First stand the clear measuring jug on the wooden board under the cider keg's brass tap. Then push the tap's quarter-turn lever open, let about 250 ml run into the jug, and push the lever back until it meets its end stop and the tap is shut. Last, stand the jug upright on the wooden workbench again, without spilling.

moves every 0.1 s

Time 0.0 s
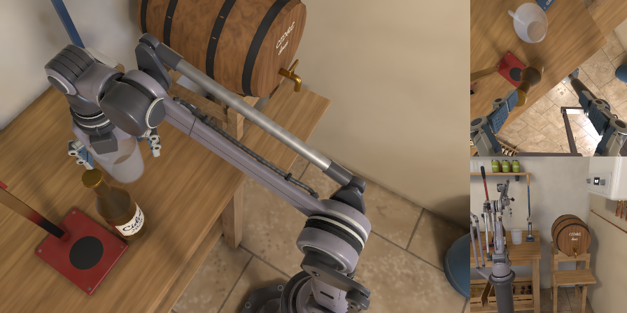C563 R452650319499600500597501524106

hold
R500500501
R500500502
R501498507500498501500
R502497513501496501500
R502497518502492502500
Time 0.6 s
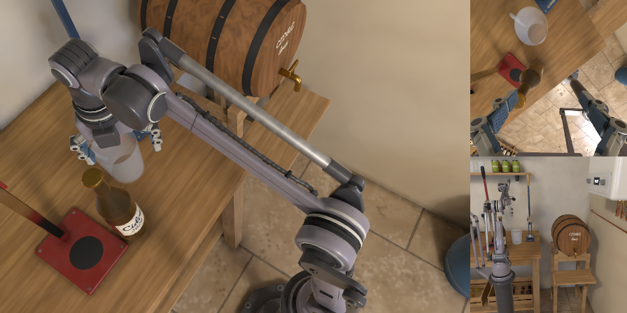C563 R452650322498600500596502527106

R501498522503488504500
R500500522503483506500
R500503518504480507500
R499504515505479507500
R498504514505478507500
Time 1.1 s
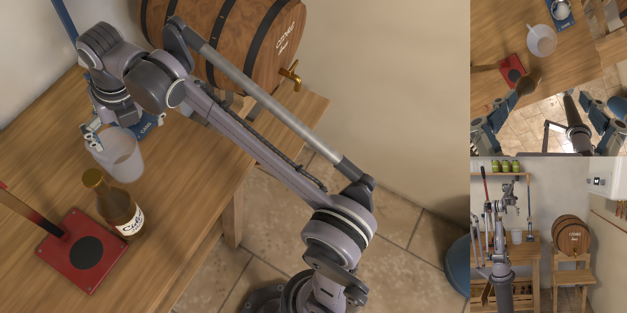C563 R452650333486599504582509556106

R498505514505478508500
R498505514505478508500
R498507513505478507500
R497510511505478507500
R497514508505478507500
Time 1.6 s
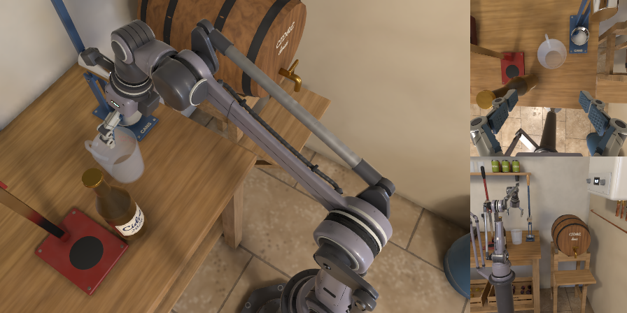C563 R451654340470595504550512586106

R496518505505478507500
R495522503504478508500
R495524502504478508500
R495524502505478507500
R495524502505478507500
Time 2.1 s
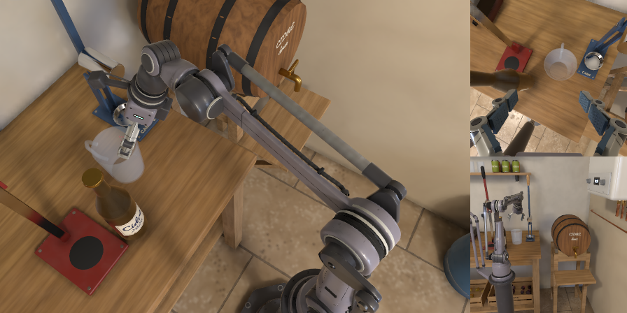C563 R448666342456590497509508599106

R494524502505478507500
R495524502505478507500
R495523502504478507500
R495523501504478507500
R496520501504482506500
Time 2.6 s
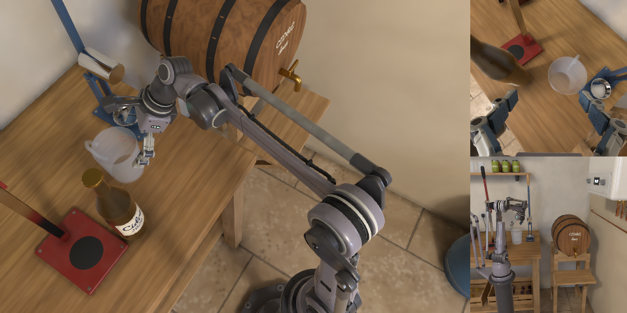C563 R445679343447584484467497594106

R497516501503486504500
R498510501502491503500
R499504500501495501500
R500501501
R500500500500500500500
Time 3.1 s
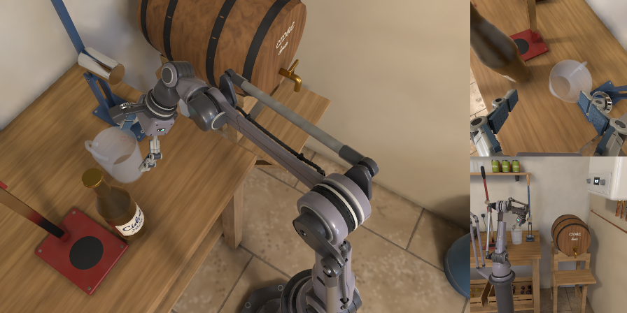C563 R444684344447582479453492588106

hold
R500500500
R500500500500500500460
R499501500500500500460
R498503500500500500460
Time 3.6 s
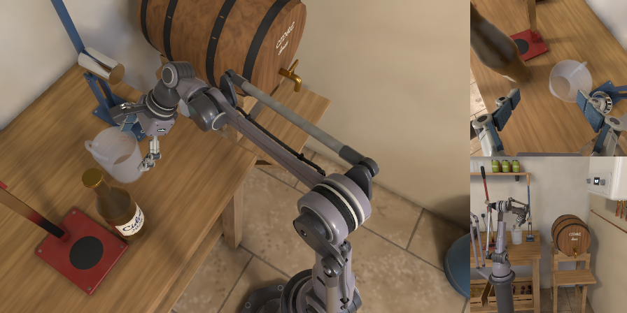C563 R444684344446582479453492588091

R495507500500500500460
R491513500500500500473
R489517499
R489517498
R489516497
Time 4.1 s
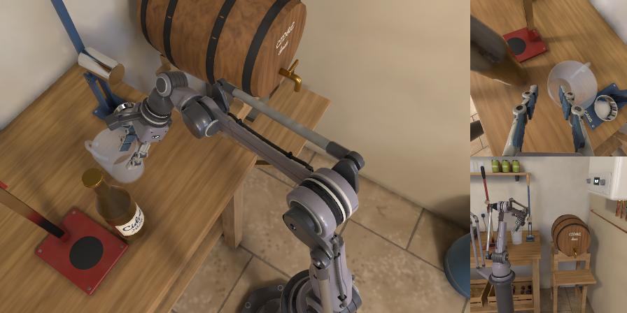C563 R439691343446581478453492588040

R489516497
R491515496
R491513496
R493510498
R496506499
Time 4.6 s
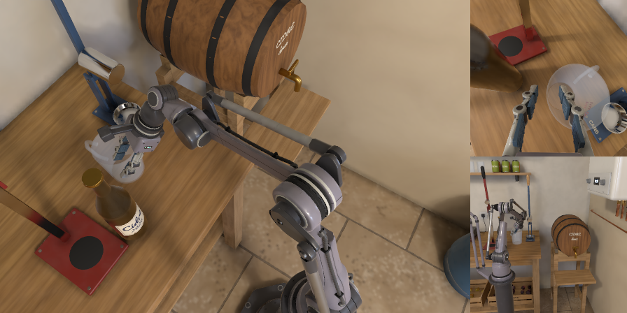C563 R434699341446582478453492588040

hold
hold
R500500500500500500460
hold
hold
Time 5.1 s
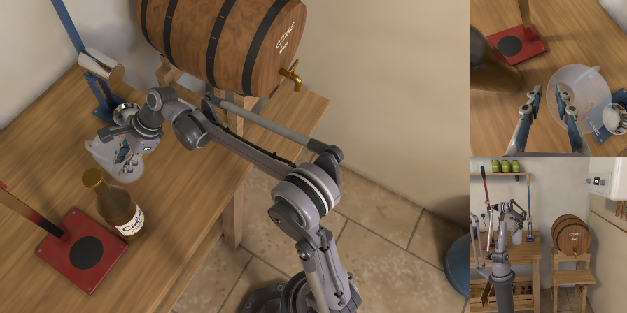C563 R434699341446582479453492588016

hold
hold
hold
R500499500
R500497500
R500491500
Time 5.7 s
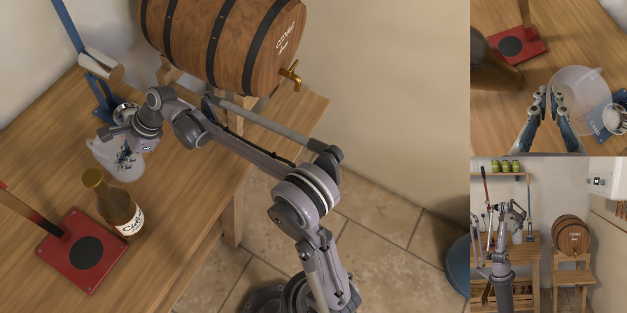C563 R434698341447582478453493588007

R501484500
R505479501501501500500
R512476503501503501500
R524480505500505501500
R535488507500507501500
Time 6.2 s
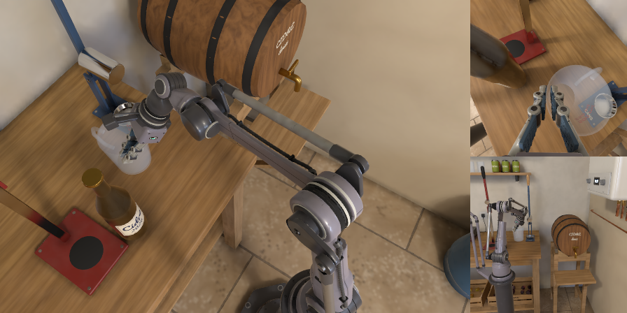C563 R441688343445582481458492590007

R545495509500509500500
R550499510501510500500
R553501510501511500500
R552501510500511500500
R553501510500511500500
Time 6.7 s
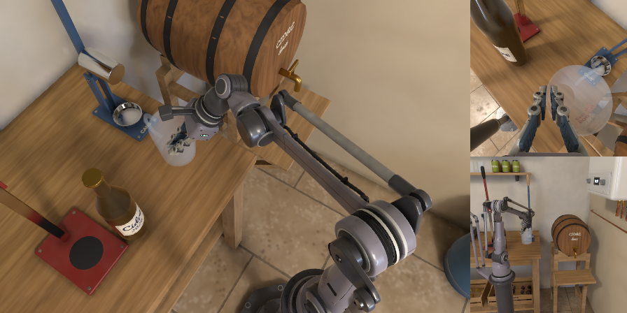C563 R469688349442581493477493597007

R553501511501510500500
R552501511501510500500
R552501510500511499500
R553501510500511499500
R553500511501510500500
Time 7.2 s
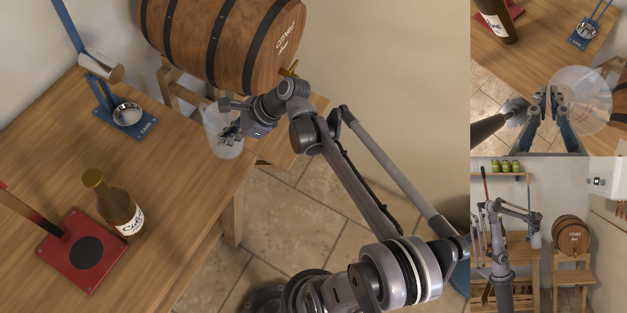C563 R499689355442581504497493600007

R552500511501510500500
R552501511501511499500
R549504512500511499500
R545508514500511500500
R534517517501510500500
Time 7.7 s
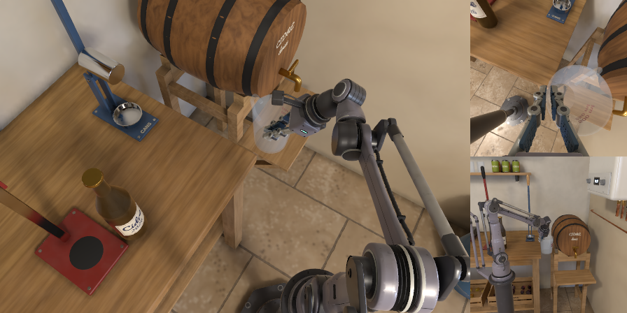C563 R526692362444581516518493598007

R523527520501510499500
R514536524501510499500
R507541526501510500500
R504544526500510500500
R504545526500510499500
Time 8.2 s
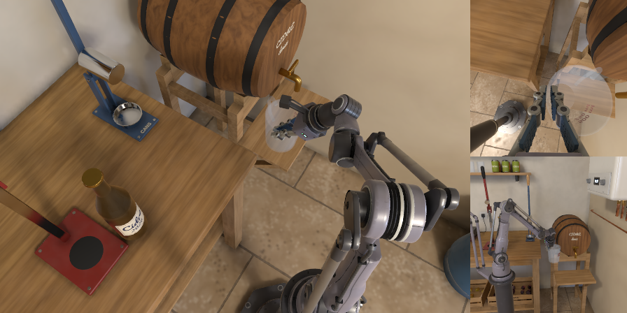C563 R531714376448581526536493593007

R504545527501510499500
R504544526501510499500
R504544526501510499500
R504545526500509499500
R504544526500509499500
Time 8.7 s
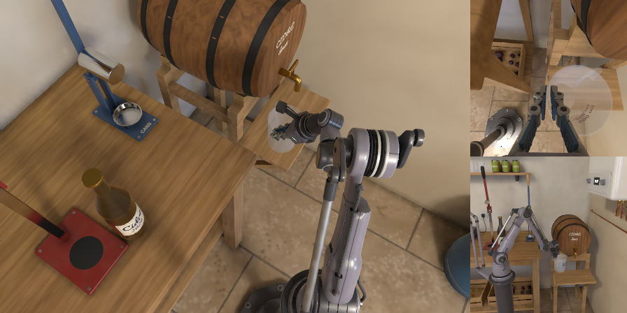C563 R533741391454582535553493585007

R504542527501509499500
R506535527501508499500
R508529528500506499500
R511520530
R512513531501501500500
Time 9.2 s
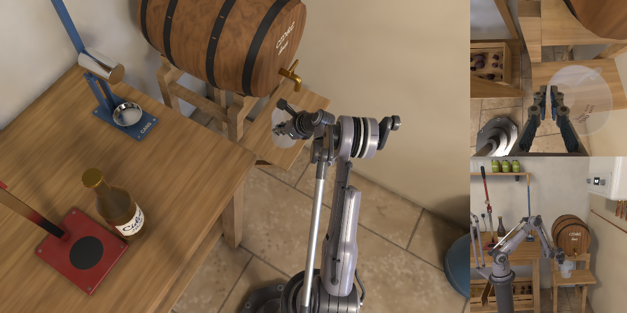C563 R537757407459582540561493579007

R513509530
R512507529
R510505524
R507504517
R505502509
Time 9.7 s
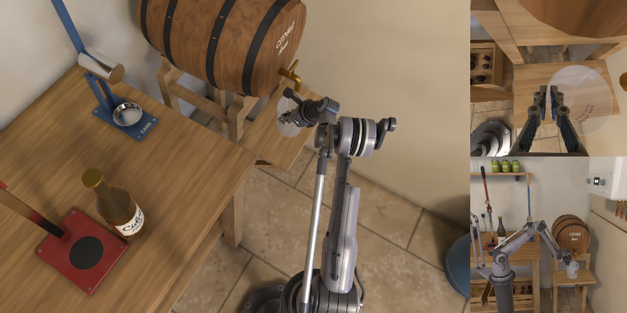C563 R542761419458582540562493578007

R502500504
hold
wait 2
R500500500
R500502500
R500504500501500499500
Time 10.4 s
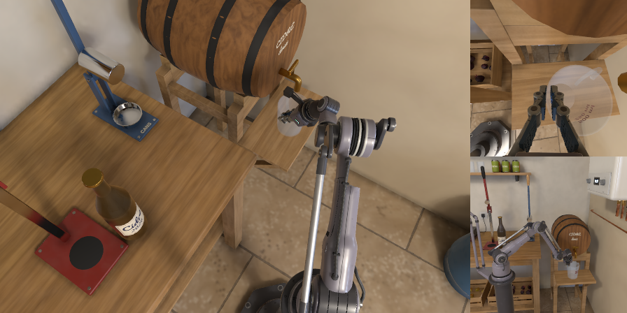C563 R542762420458581540562493578007

R501504500
R500504500
R500504499
R500504499
R501504500
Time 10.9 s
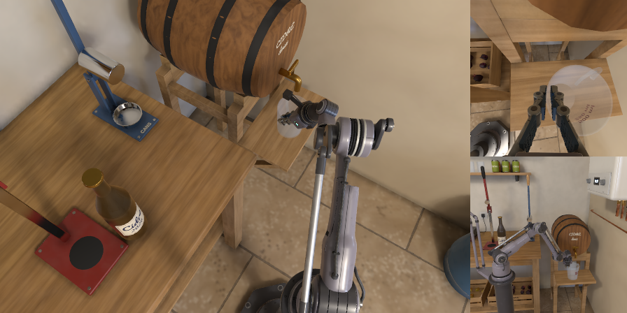C563 R542765420459582541562492578007

R501504500
R500499500
hold
hold
hold
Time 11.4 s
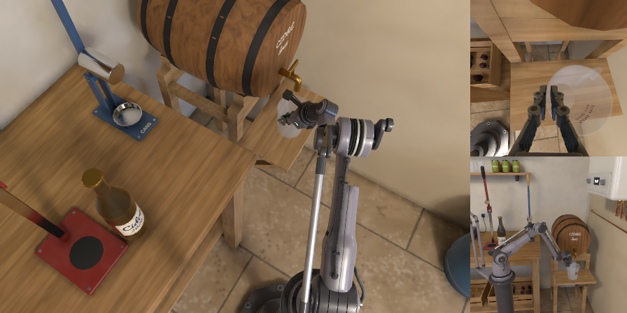C563 R542765420459582541562492578007

hold
hold
R500500500500500500533
hold
hold
hold
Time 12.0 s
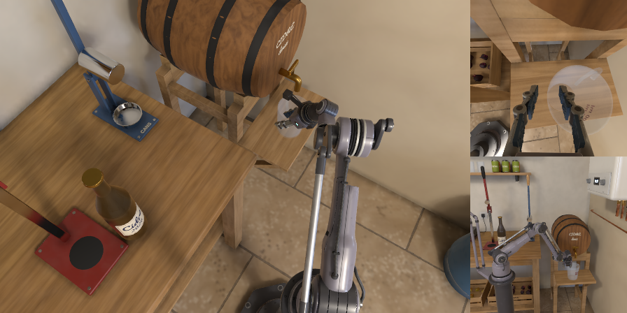C563 R542765420459582541562492578040

hold
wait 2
R501499500
R503495498
R505490495
R508484492
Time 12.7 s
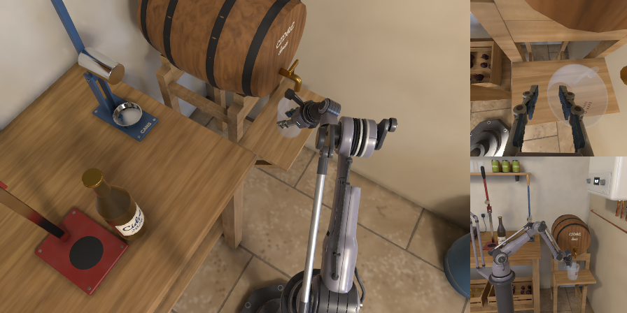C563 R544762418459582541562492578040

R511478490
R514472492
R516468496499499501500
R517465502498498501500
R518463508498497501500
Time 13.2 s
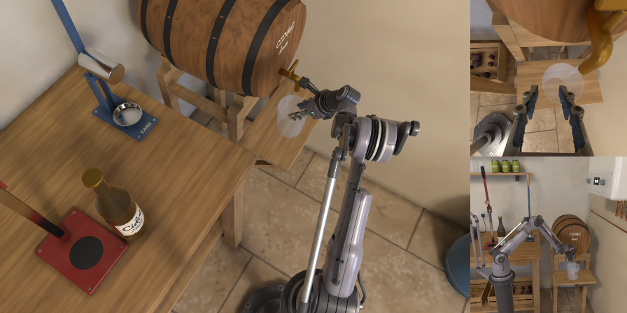C563 R552744417458582538560494580040

R519462512499496502500
R518461516498496502500
R516462520498497502500
R513465522499497502500
R511470521499497501500
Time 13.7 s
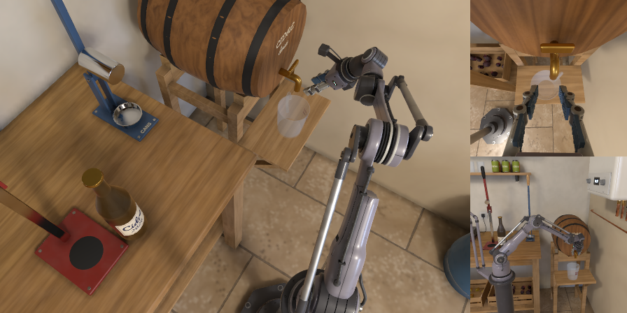C563 R561723426452582532554499584040

R507477518499498501500
R504485513499499501500
R502492506
R501498502
R501500501501500500500
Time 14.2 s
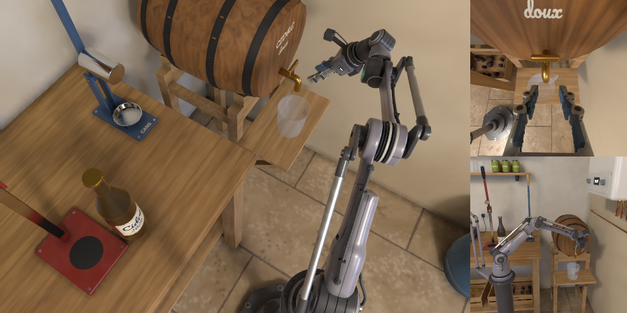C563 R563718431451582530553500585040

hold
R500500500
hold
R499500501500500500460
R497500504
R494500509
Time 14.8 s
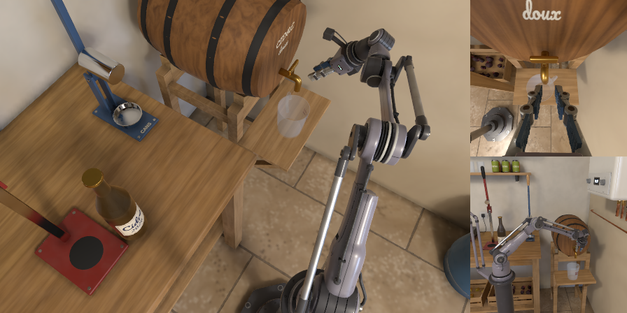C563 R562718432451582531553500585013

R491500516
R489500519
R489500520
R489500517
R490500512
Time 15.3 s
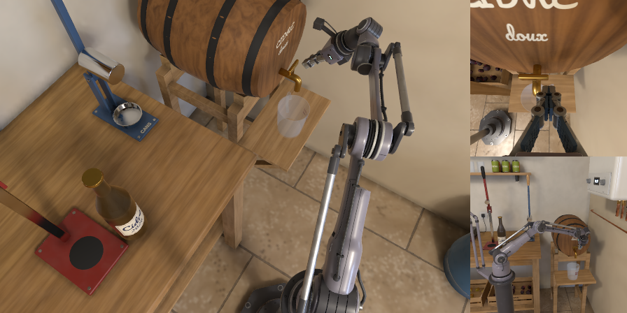C563 R556717441451582530553500585000

R491501508
R491500506
R491500505
R489500506
R487500505
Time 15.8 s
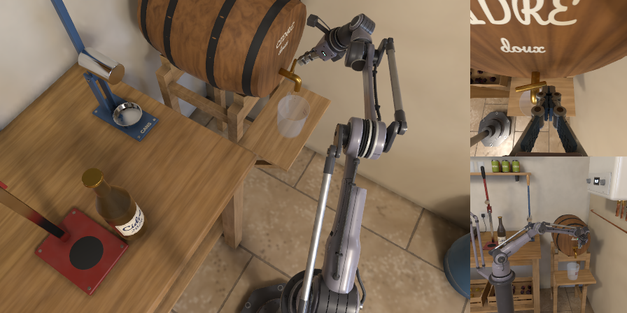C563 R552718444452582530553500585000

R486500503
R486500501
R485500498
R486500496
R489500495
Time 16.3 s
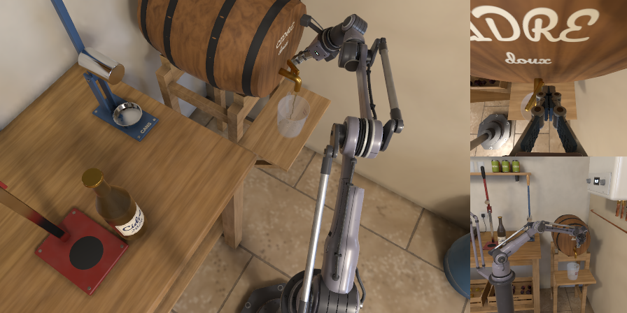C563 R548718444452582531554499584000

hold
hold
hold
R498500498
R502500498
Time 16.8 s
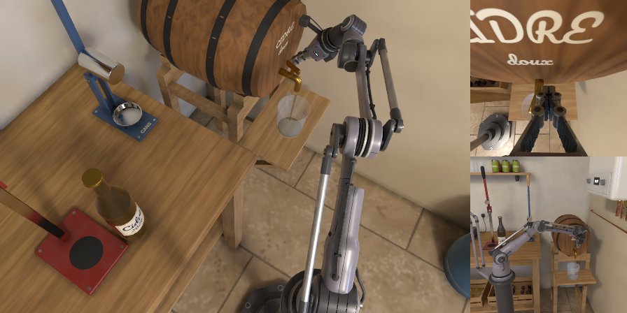C563 R547718444452582531554499584000

R509500497
R515500494
R518500492
R516500490
R512500491
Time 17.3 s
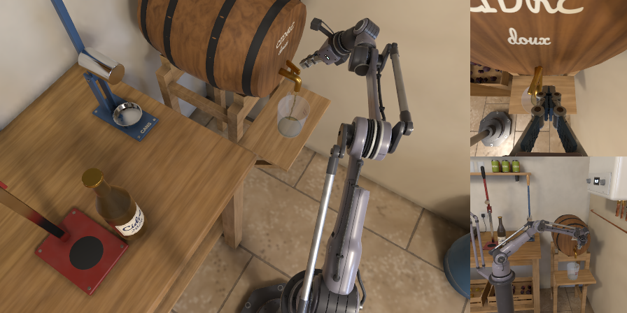C563 R555718440451582531553500585000

R506500495
R503500498
hold
hold
hold
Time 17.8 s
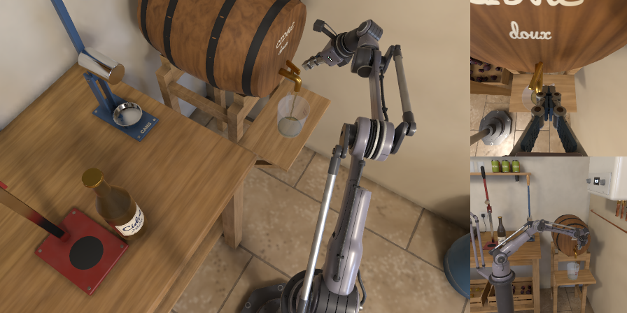C563 R556718439451582531553500585000

hold
hold
hold
hold
hold
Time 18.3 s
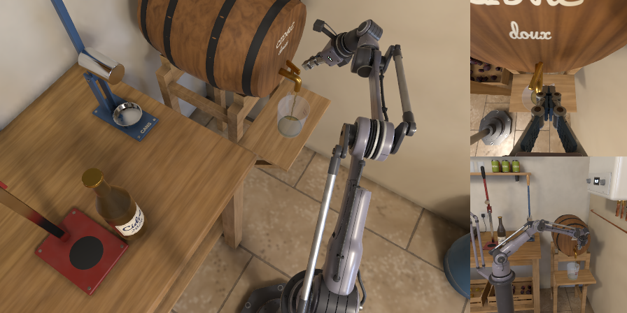C563 R556718439451582531553500585000

hold
hold
hold
hold
hold
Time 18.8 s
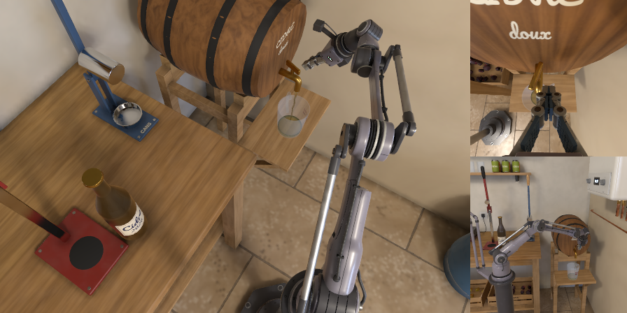C563 R556718439451582531553500585000

hold
hold
hold
hold
hold
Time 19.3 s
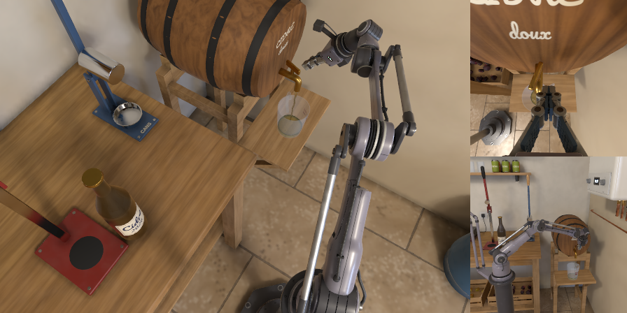C563 R556718439451582531553500585000

hold
hold
hold
hold
hold
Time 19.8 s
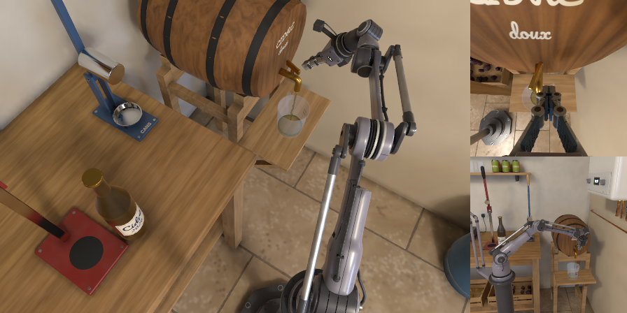C563 R556718439451582531553500585000

hold
hold
hold
hold
hold
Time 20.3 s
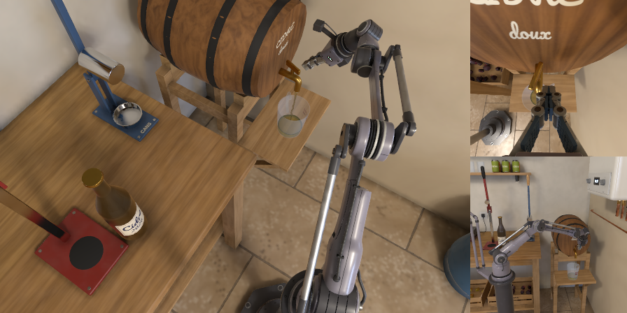C563 R556718439451582531553500585000

hold
hold
hold
hold
hold
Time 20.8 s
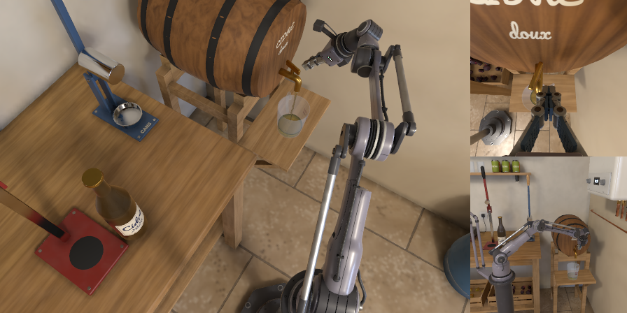C563 R556718439451582531553500585000

hold
hold
hold
hold
hold
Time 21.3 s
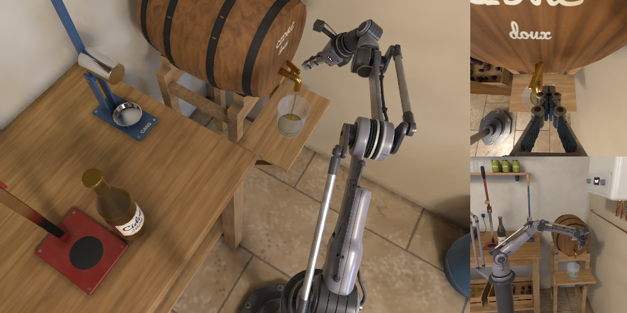C563 R556718439451582531553500585000

hold
hold
hold
hold
hold
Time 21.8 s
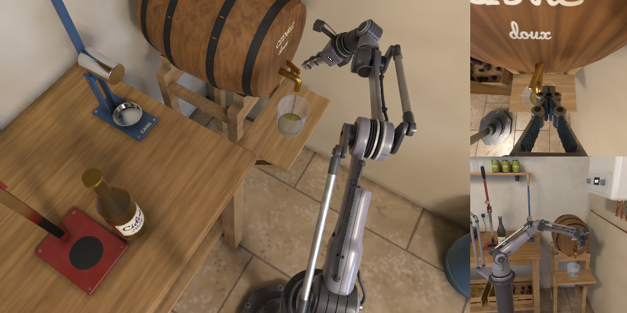C563 R556718439451582531553500585000

hold
hold
hold
hold
hold
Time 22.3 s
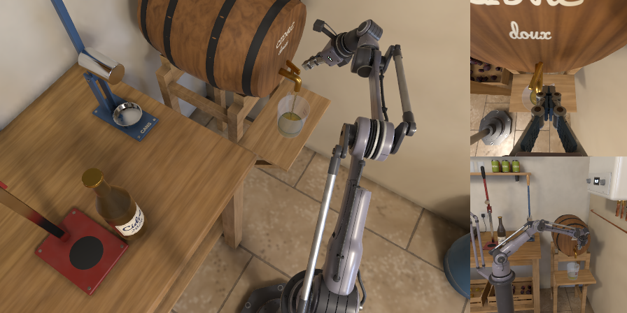C563 R556718439451582531553500585000

hold
hold
hold
hold
hold
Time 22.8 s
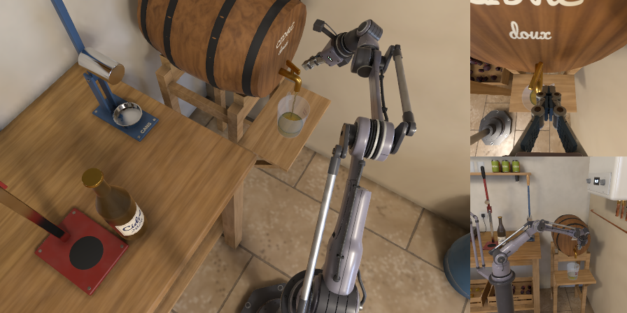C563 R556718439451582531553500585000

hold
hold
hold
hold
hold
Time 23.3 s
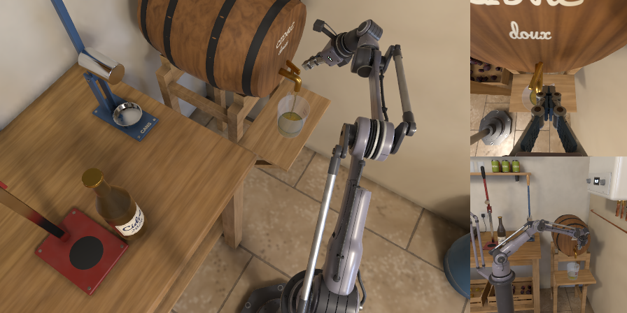C563 R556718439451582531553500585000

R499500499
R498500497
R498500496
R498500496
R497500496
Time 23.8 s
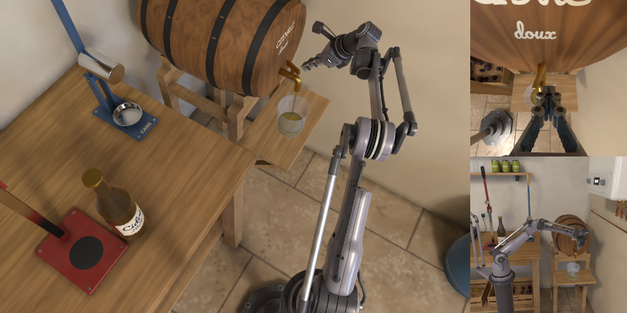C563 R555718438451582531553500585000

R497500495
R497500495
R497500495
R497500496
R497500495
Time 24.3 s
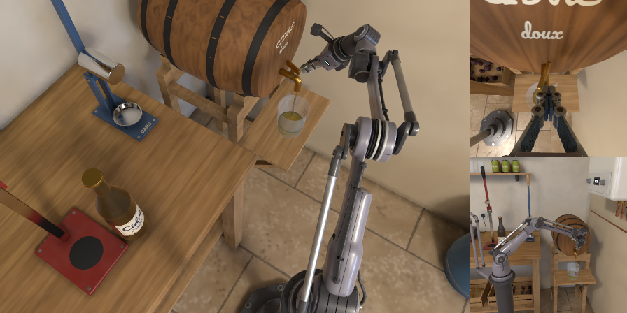C563 R554718436452582531554499584000

R495500494
R494500494
R493500494
R493500494
R492499495
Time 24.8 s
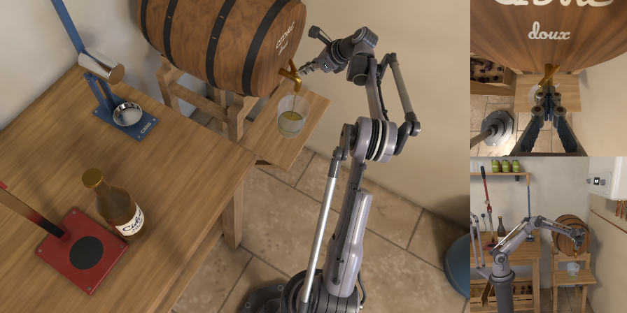C563 R553718434452582532554499584000

R492499496
R491500496
R491500497
R491500497
R491500497
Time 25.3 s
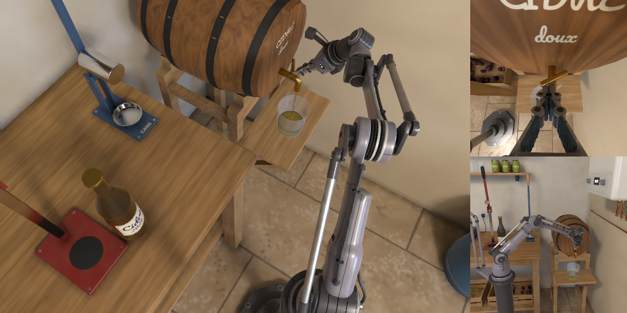C563 R550718432452582531554499584000

R490500498
R490499498
R490499499
R490500499
R490500500
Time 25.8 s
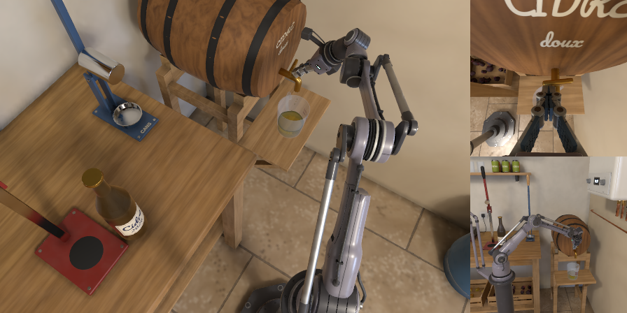C563 R548718432452582531554499584000

R490500501
R491500502
R491500503
R489500504
R500500500500500500500
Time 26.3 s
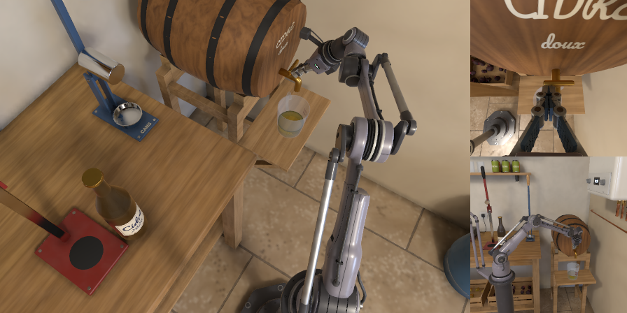C563 R547718432453583530553500585000

R499500499500500501500
hold
hold
hold
hold
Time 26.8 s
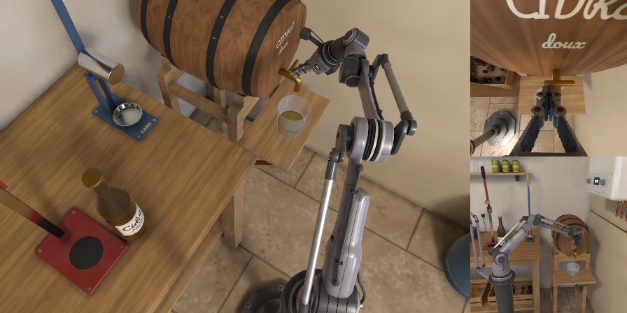C563 R547718432452582530553500585000

R500500498501499501540
R501500497
R506502495
R511505491
R512513485
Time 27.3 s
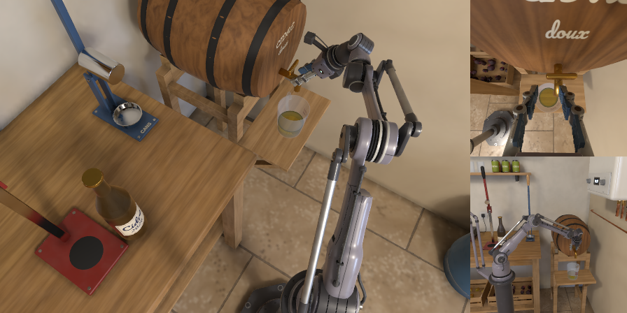C563 R550719428451582531553500585040

R510523481501500499500
R506533478502500498500
R501540477502500498500
R499543478502500498500
R498541480502500498500
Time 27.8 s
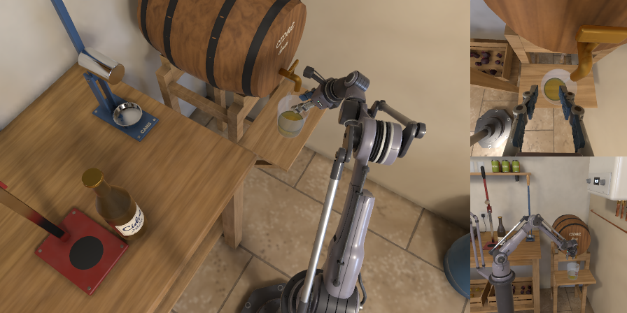C563 R552740417454582534553494585040

R498534483502500498500
R499525487
R499514492
R500506497500500500500
hold
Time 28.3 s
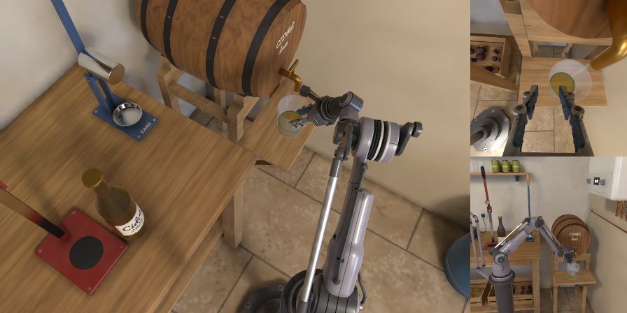C563 R552749412455581536553492584040

hold
hold
R499502501
R498504502
R496510505
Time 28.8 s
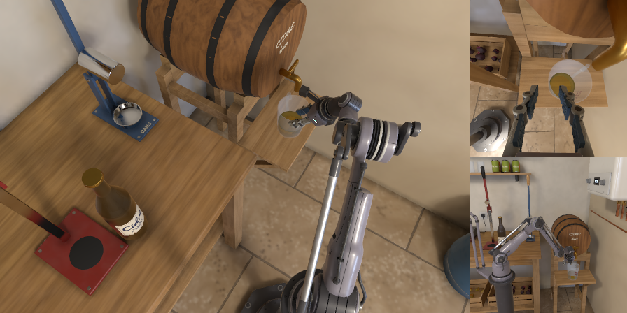C563 R551751412455581536553492584040

R494516508
R493518509
R492517508
R492516508
R492515507
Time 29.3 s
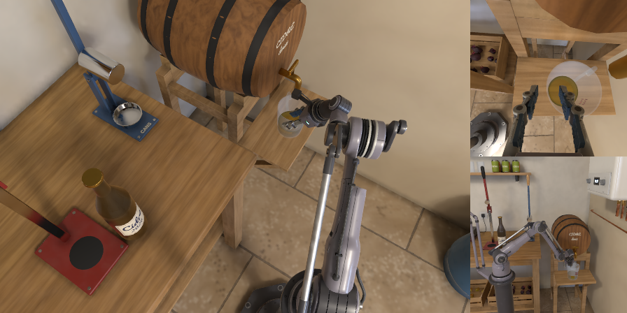C563 R547760417454581536553492584040

R492514506
R493513506
R495509504
R498504502
hold
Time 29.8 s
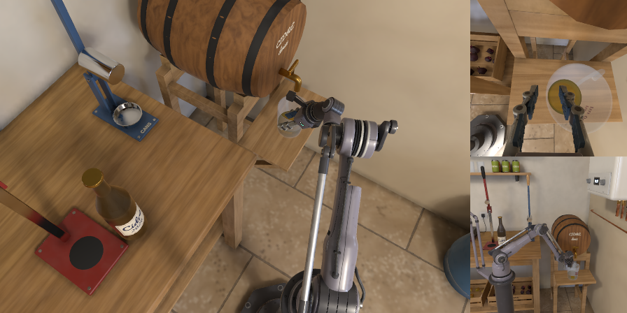C563 R544765419455581536553492584040

R500500500
hold
hold
R500500500500500500460
hold
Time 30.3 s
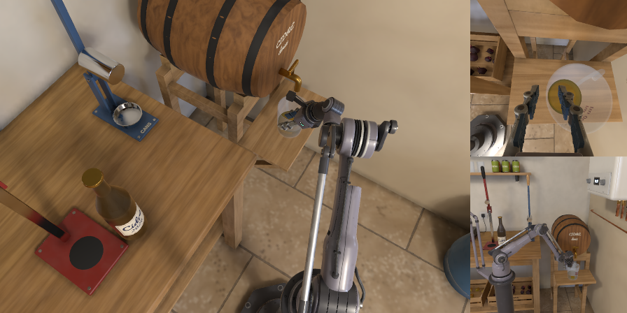C563 R544765419455581536553492584029

hold
hold
hold
hold
hold
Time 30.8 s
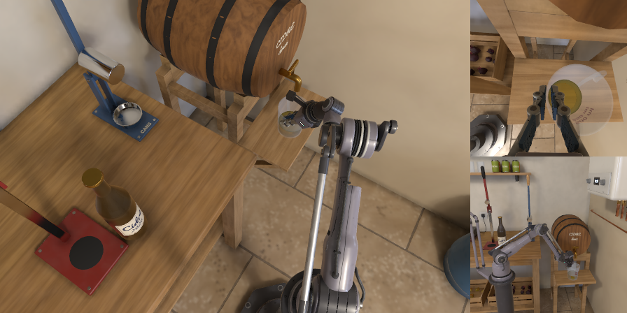C563 R544765419454582536553493584008

hold
R500499500
R500497499
R499492496
R497487492
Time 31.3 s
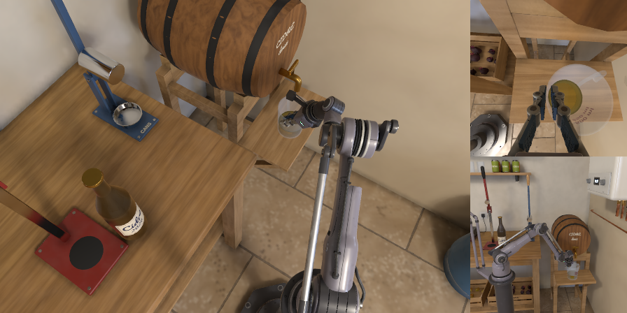C563 R544763418454582535553493584008

R492484482
R488481471
R485481463502499499500
R484480459
R486474462
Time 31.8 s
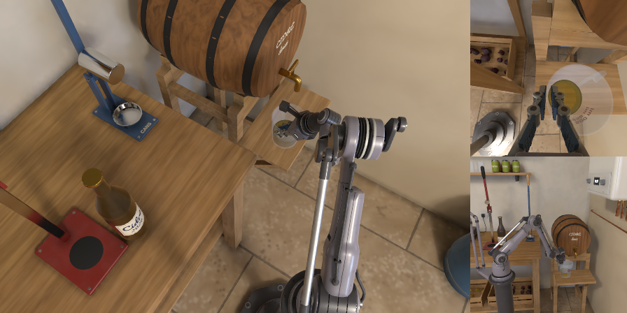C563 R537753400455582536553492585008

R488466467500500500500
R490458473
R492454476
R493452477
R493452477
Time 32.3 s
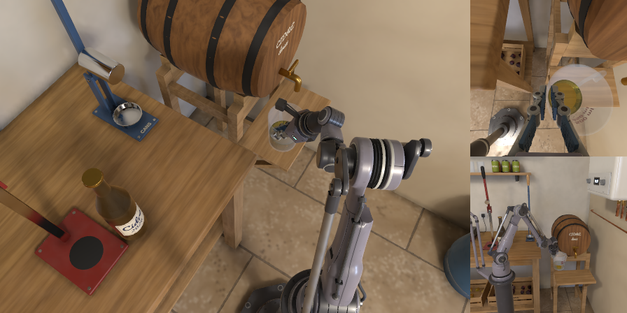C563 R532729385455582535553492585008

R493452477
R493452477
R493452478
R492452478
R491454478
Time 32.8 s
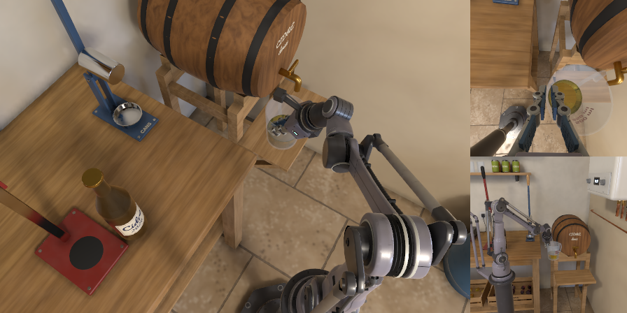C563 R528703372455582535553492585008

R489456478
R482464479
R473473480
R463484482
R456493483
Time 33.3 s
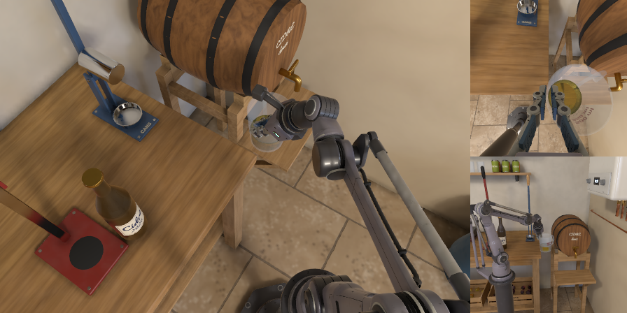C563 R513688361455582535553492585008

R452497483
R450498483
R450498483
R450499483
R452500484
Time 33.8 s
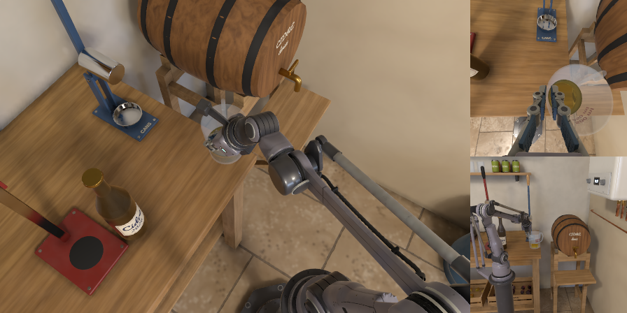C563 R485688351455582535553493585008

R455502485502500500500
R464507487
R474511491
R486514495
R495513498
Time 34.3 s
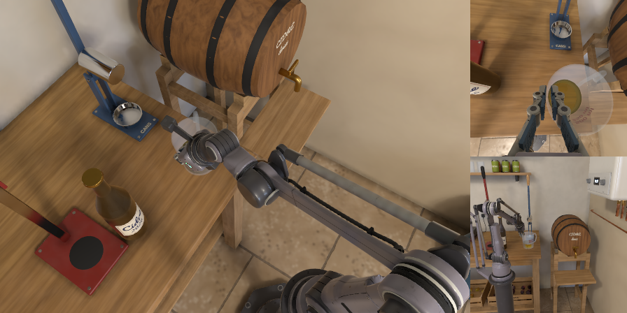C563 R470694345455582536553492584008

R500508499
R501503500
hold
hold
hold
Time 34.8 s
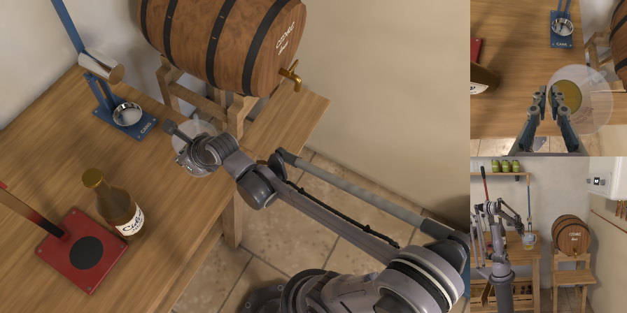C563 R470696345455582536553492585008

R500500500
R500502500
R500503500
R501504500
R501504500
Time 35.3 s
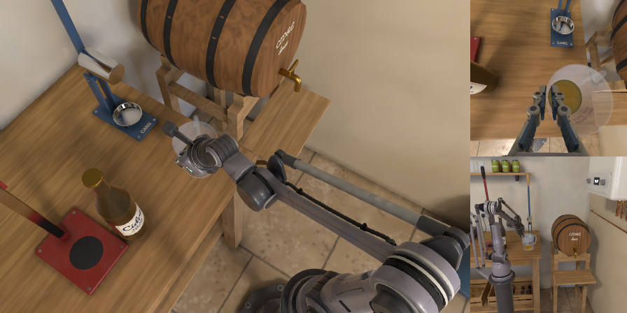C563 R470698346455582536553492585008

R501503500
R500503500
R500503500
R500499500
hold
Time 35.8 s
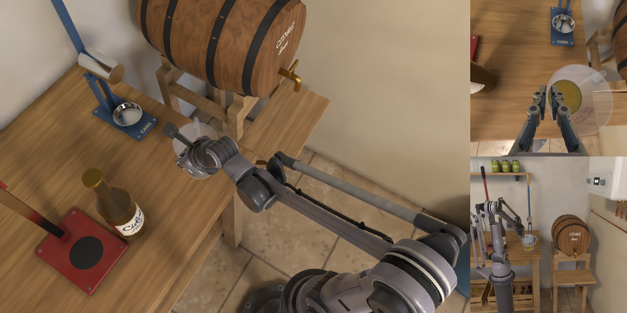C563 R470700346455582536553492585008

hold
hold
hold
hold
R501499500501500500540
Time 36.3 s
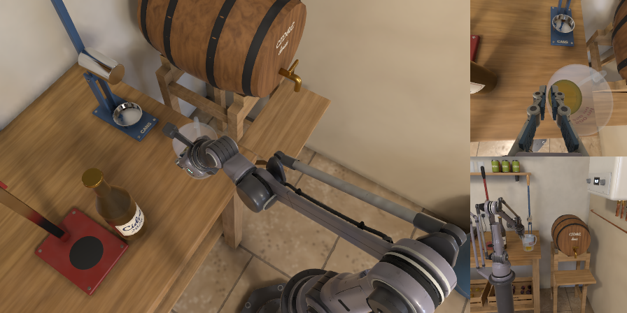C563 R470700346455582536553492585008

R500500500500500500540
R500500500500500500540
R500500500501500500540
R500500499501500500524
hold
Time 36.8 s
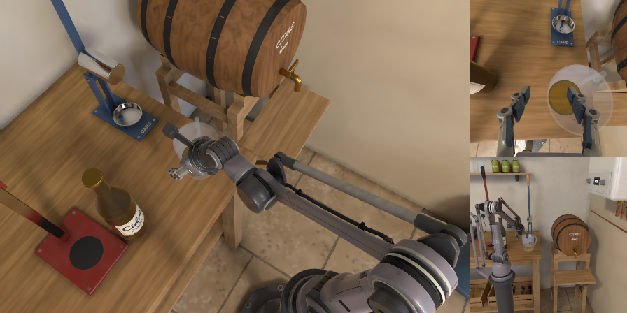C563 R470699345455581536553492584070

hold
R501499500
R503497499
R507489495
R511479490
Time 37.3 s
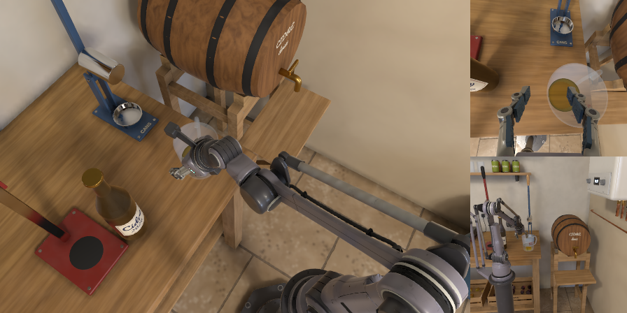C563 R472696344455581536553492584070

R516471487
R518468486
R518467486
R518466486
R518467486
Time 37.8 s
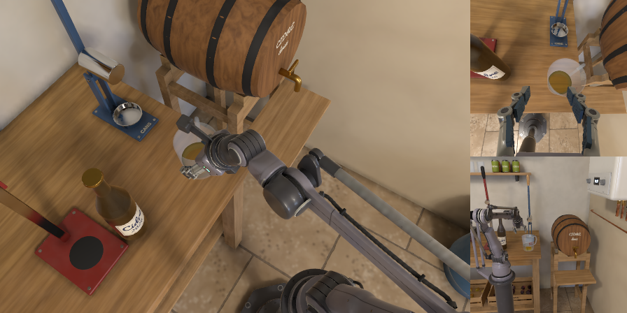C563 R482677336455582536553492584070

R517470486
R512478490
R507487495
R503495498
hold
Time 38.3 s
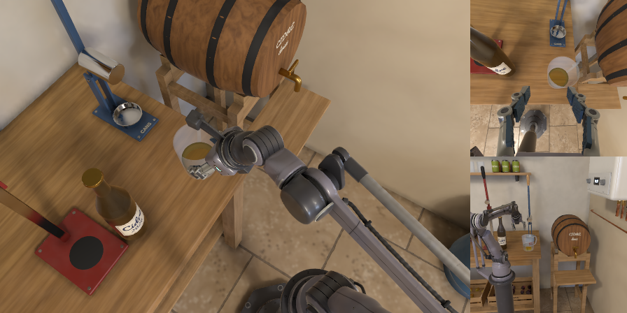C563 R487669332455581536553492584070

hold
hold
hold
hold
hold
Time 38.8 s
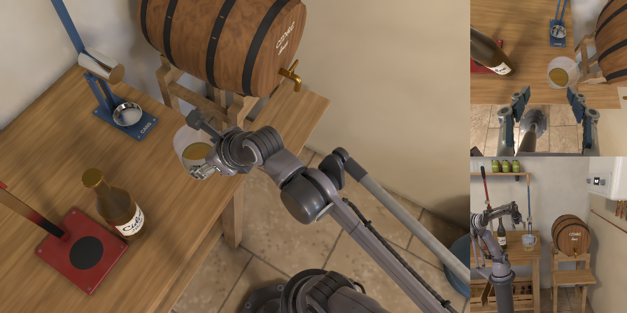C563 R487669332455581536553492584070

hold
hold
hold
hold
hold
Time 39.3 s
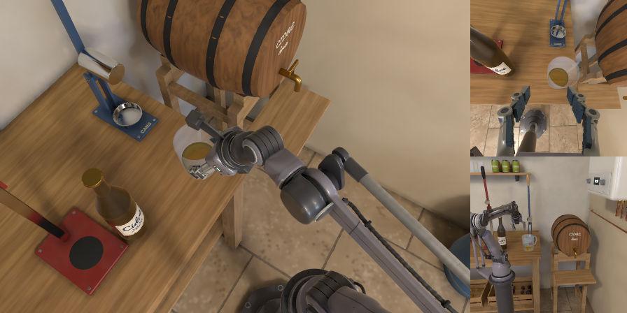C563 R487669332455581536553492584070

hold
hold
hold
hold
hold
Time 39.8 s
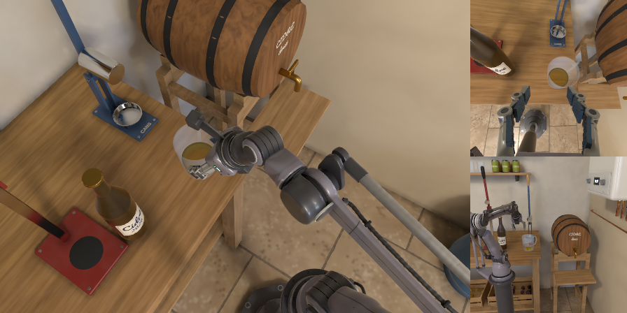C563 R487669332455581536553492584070

done
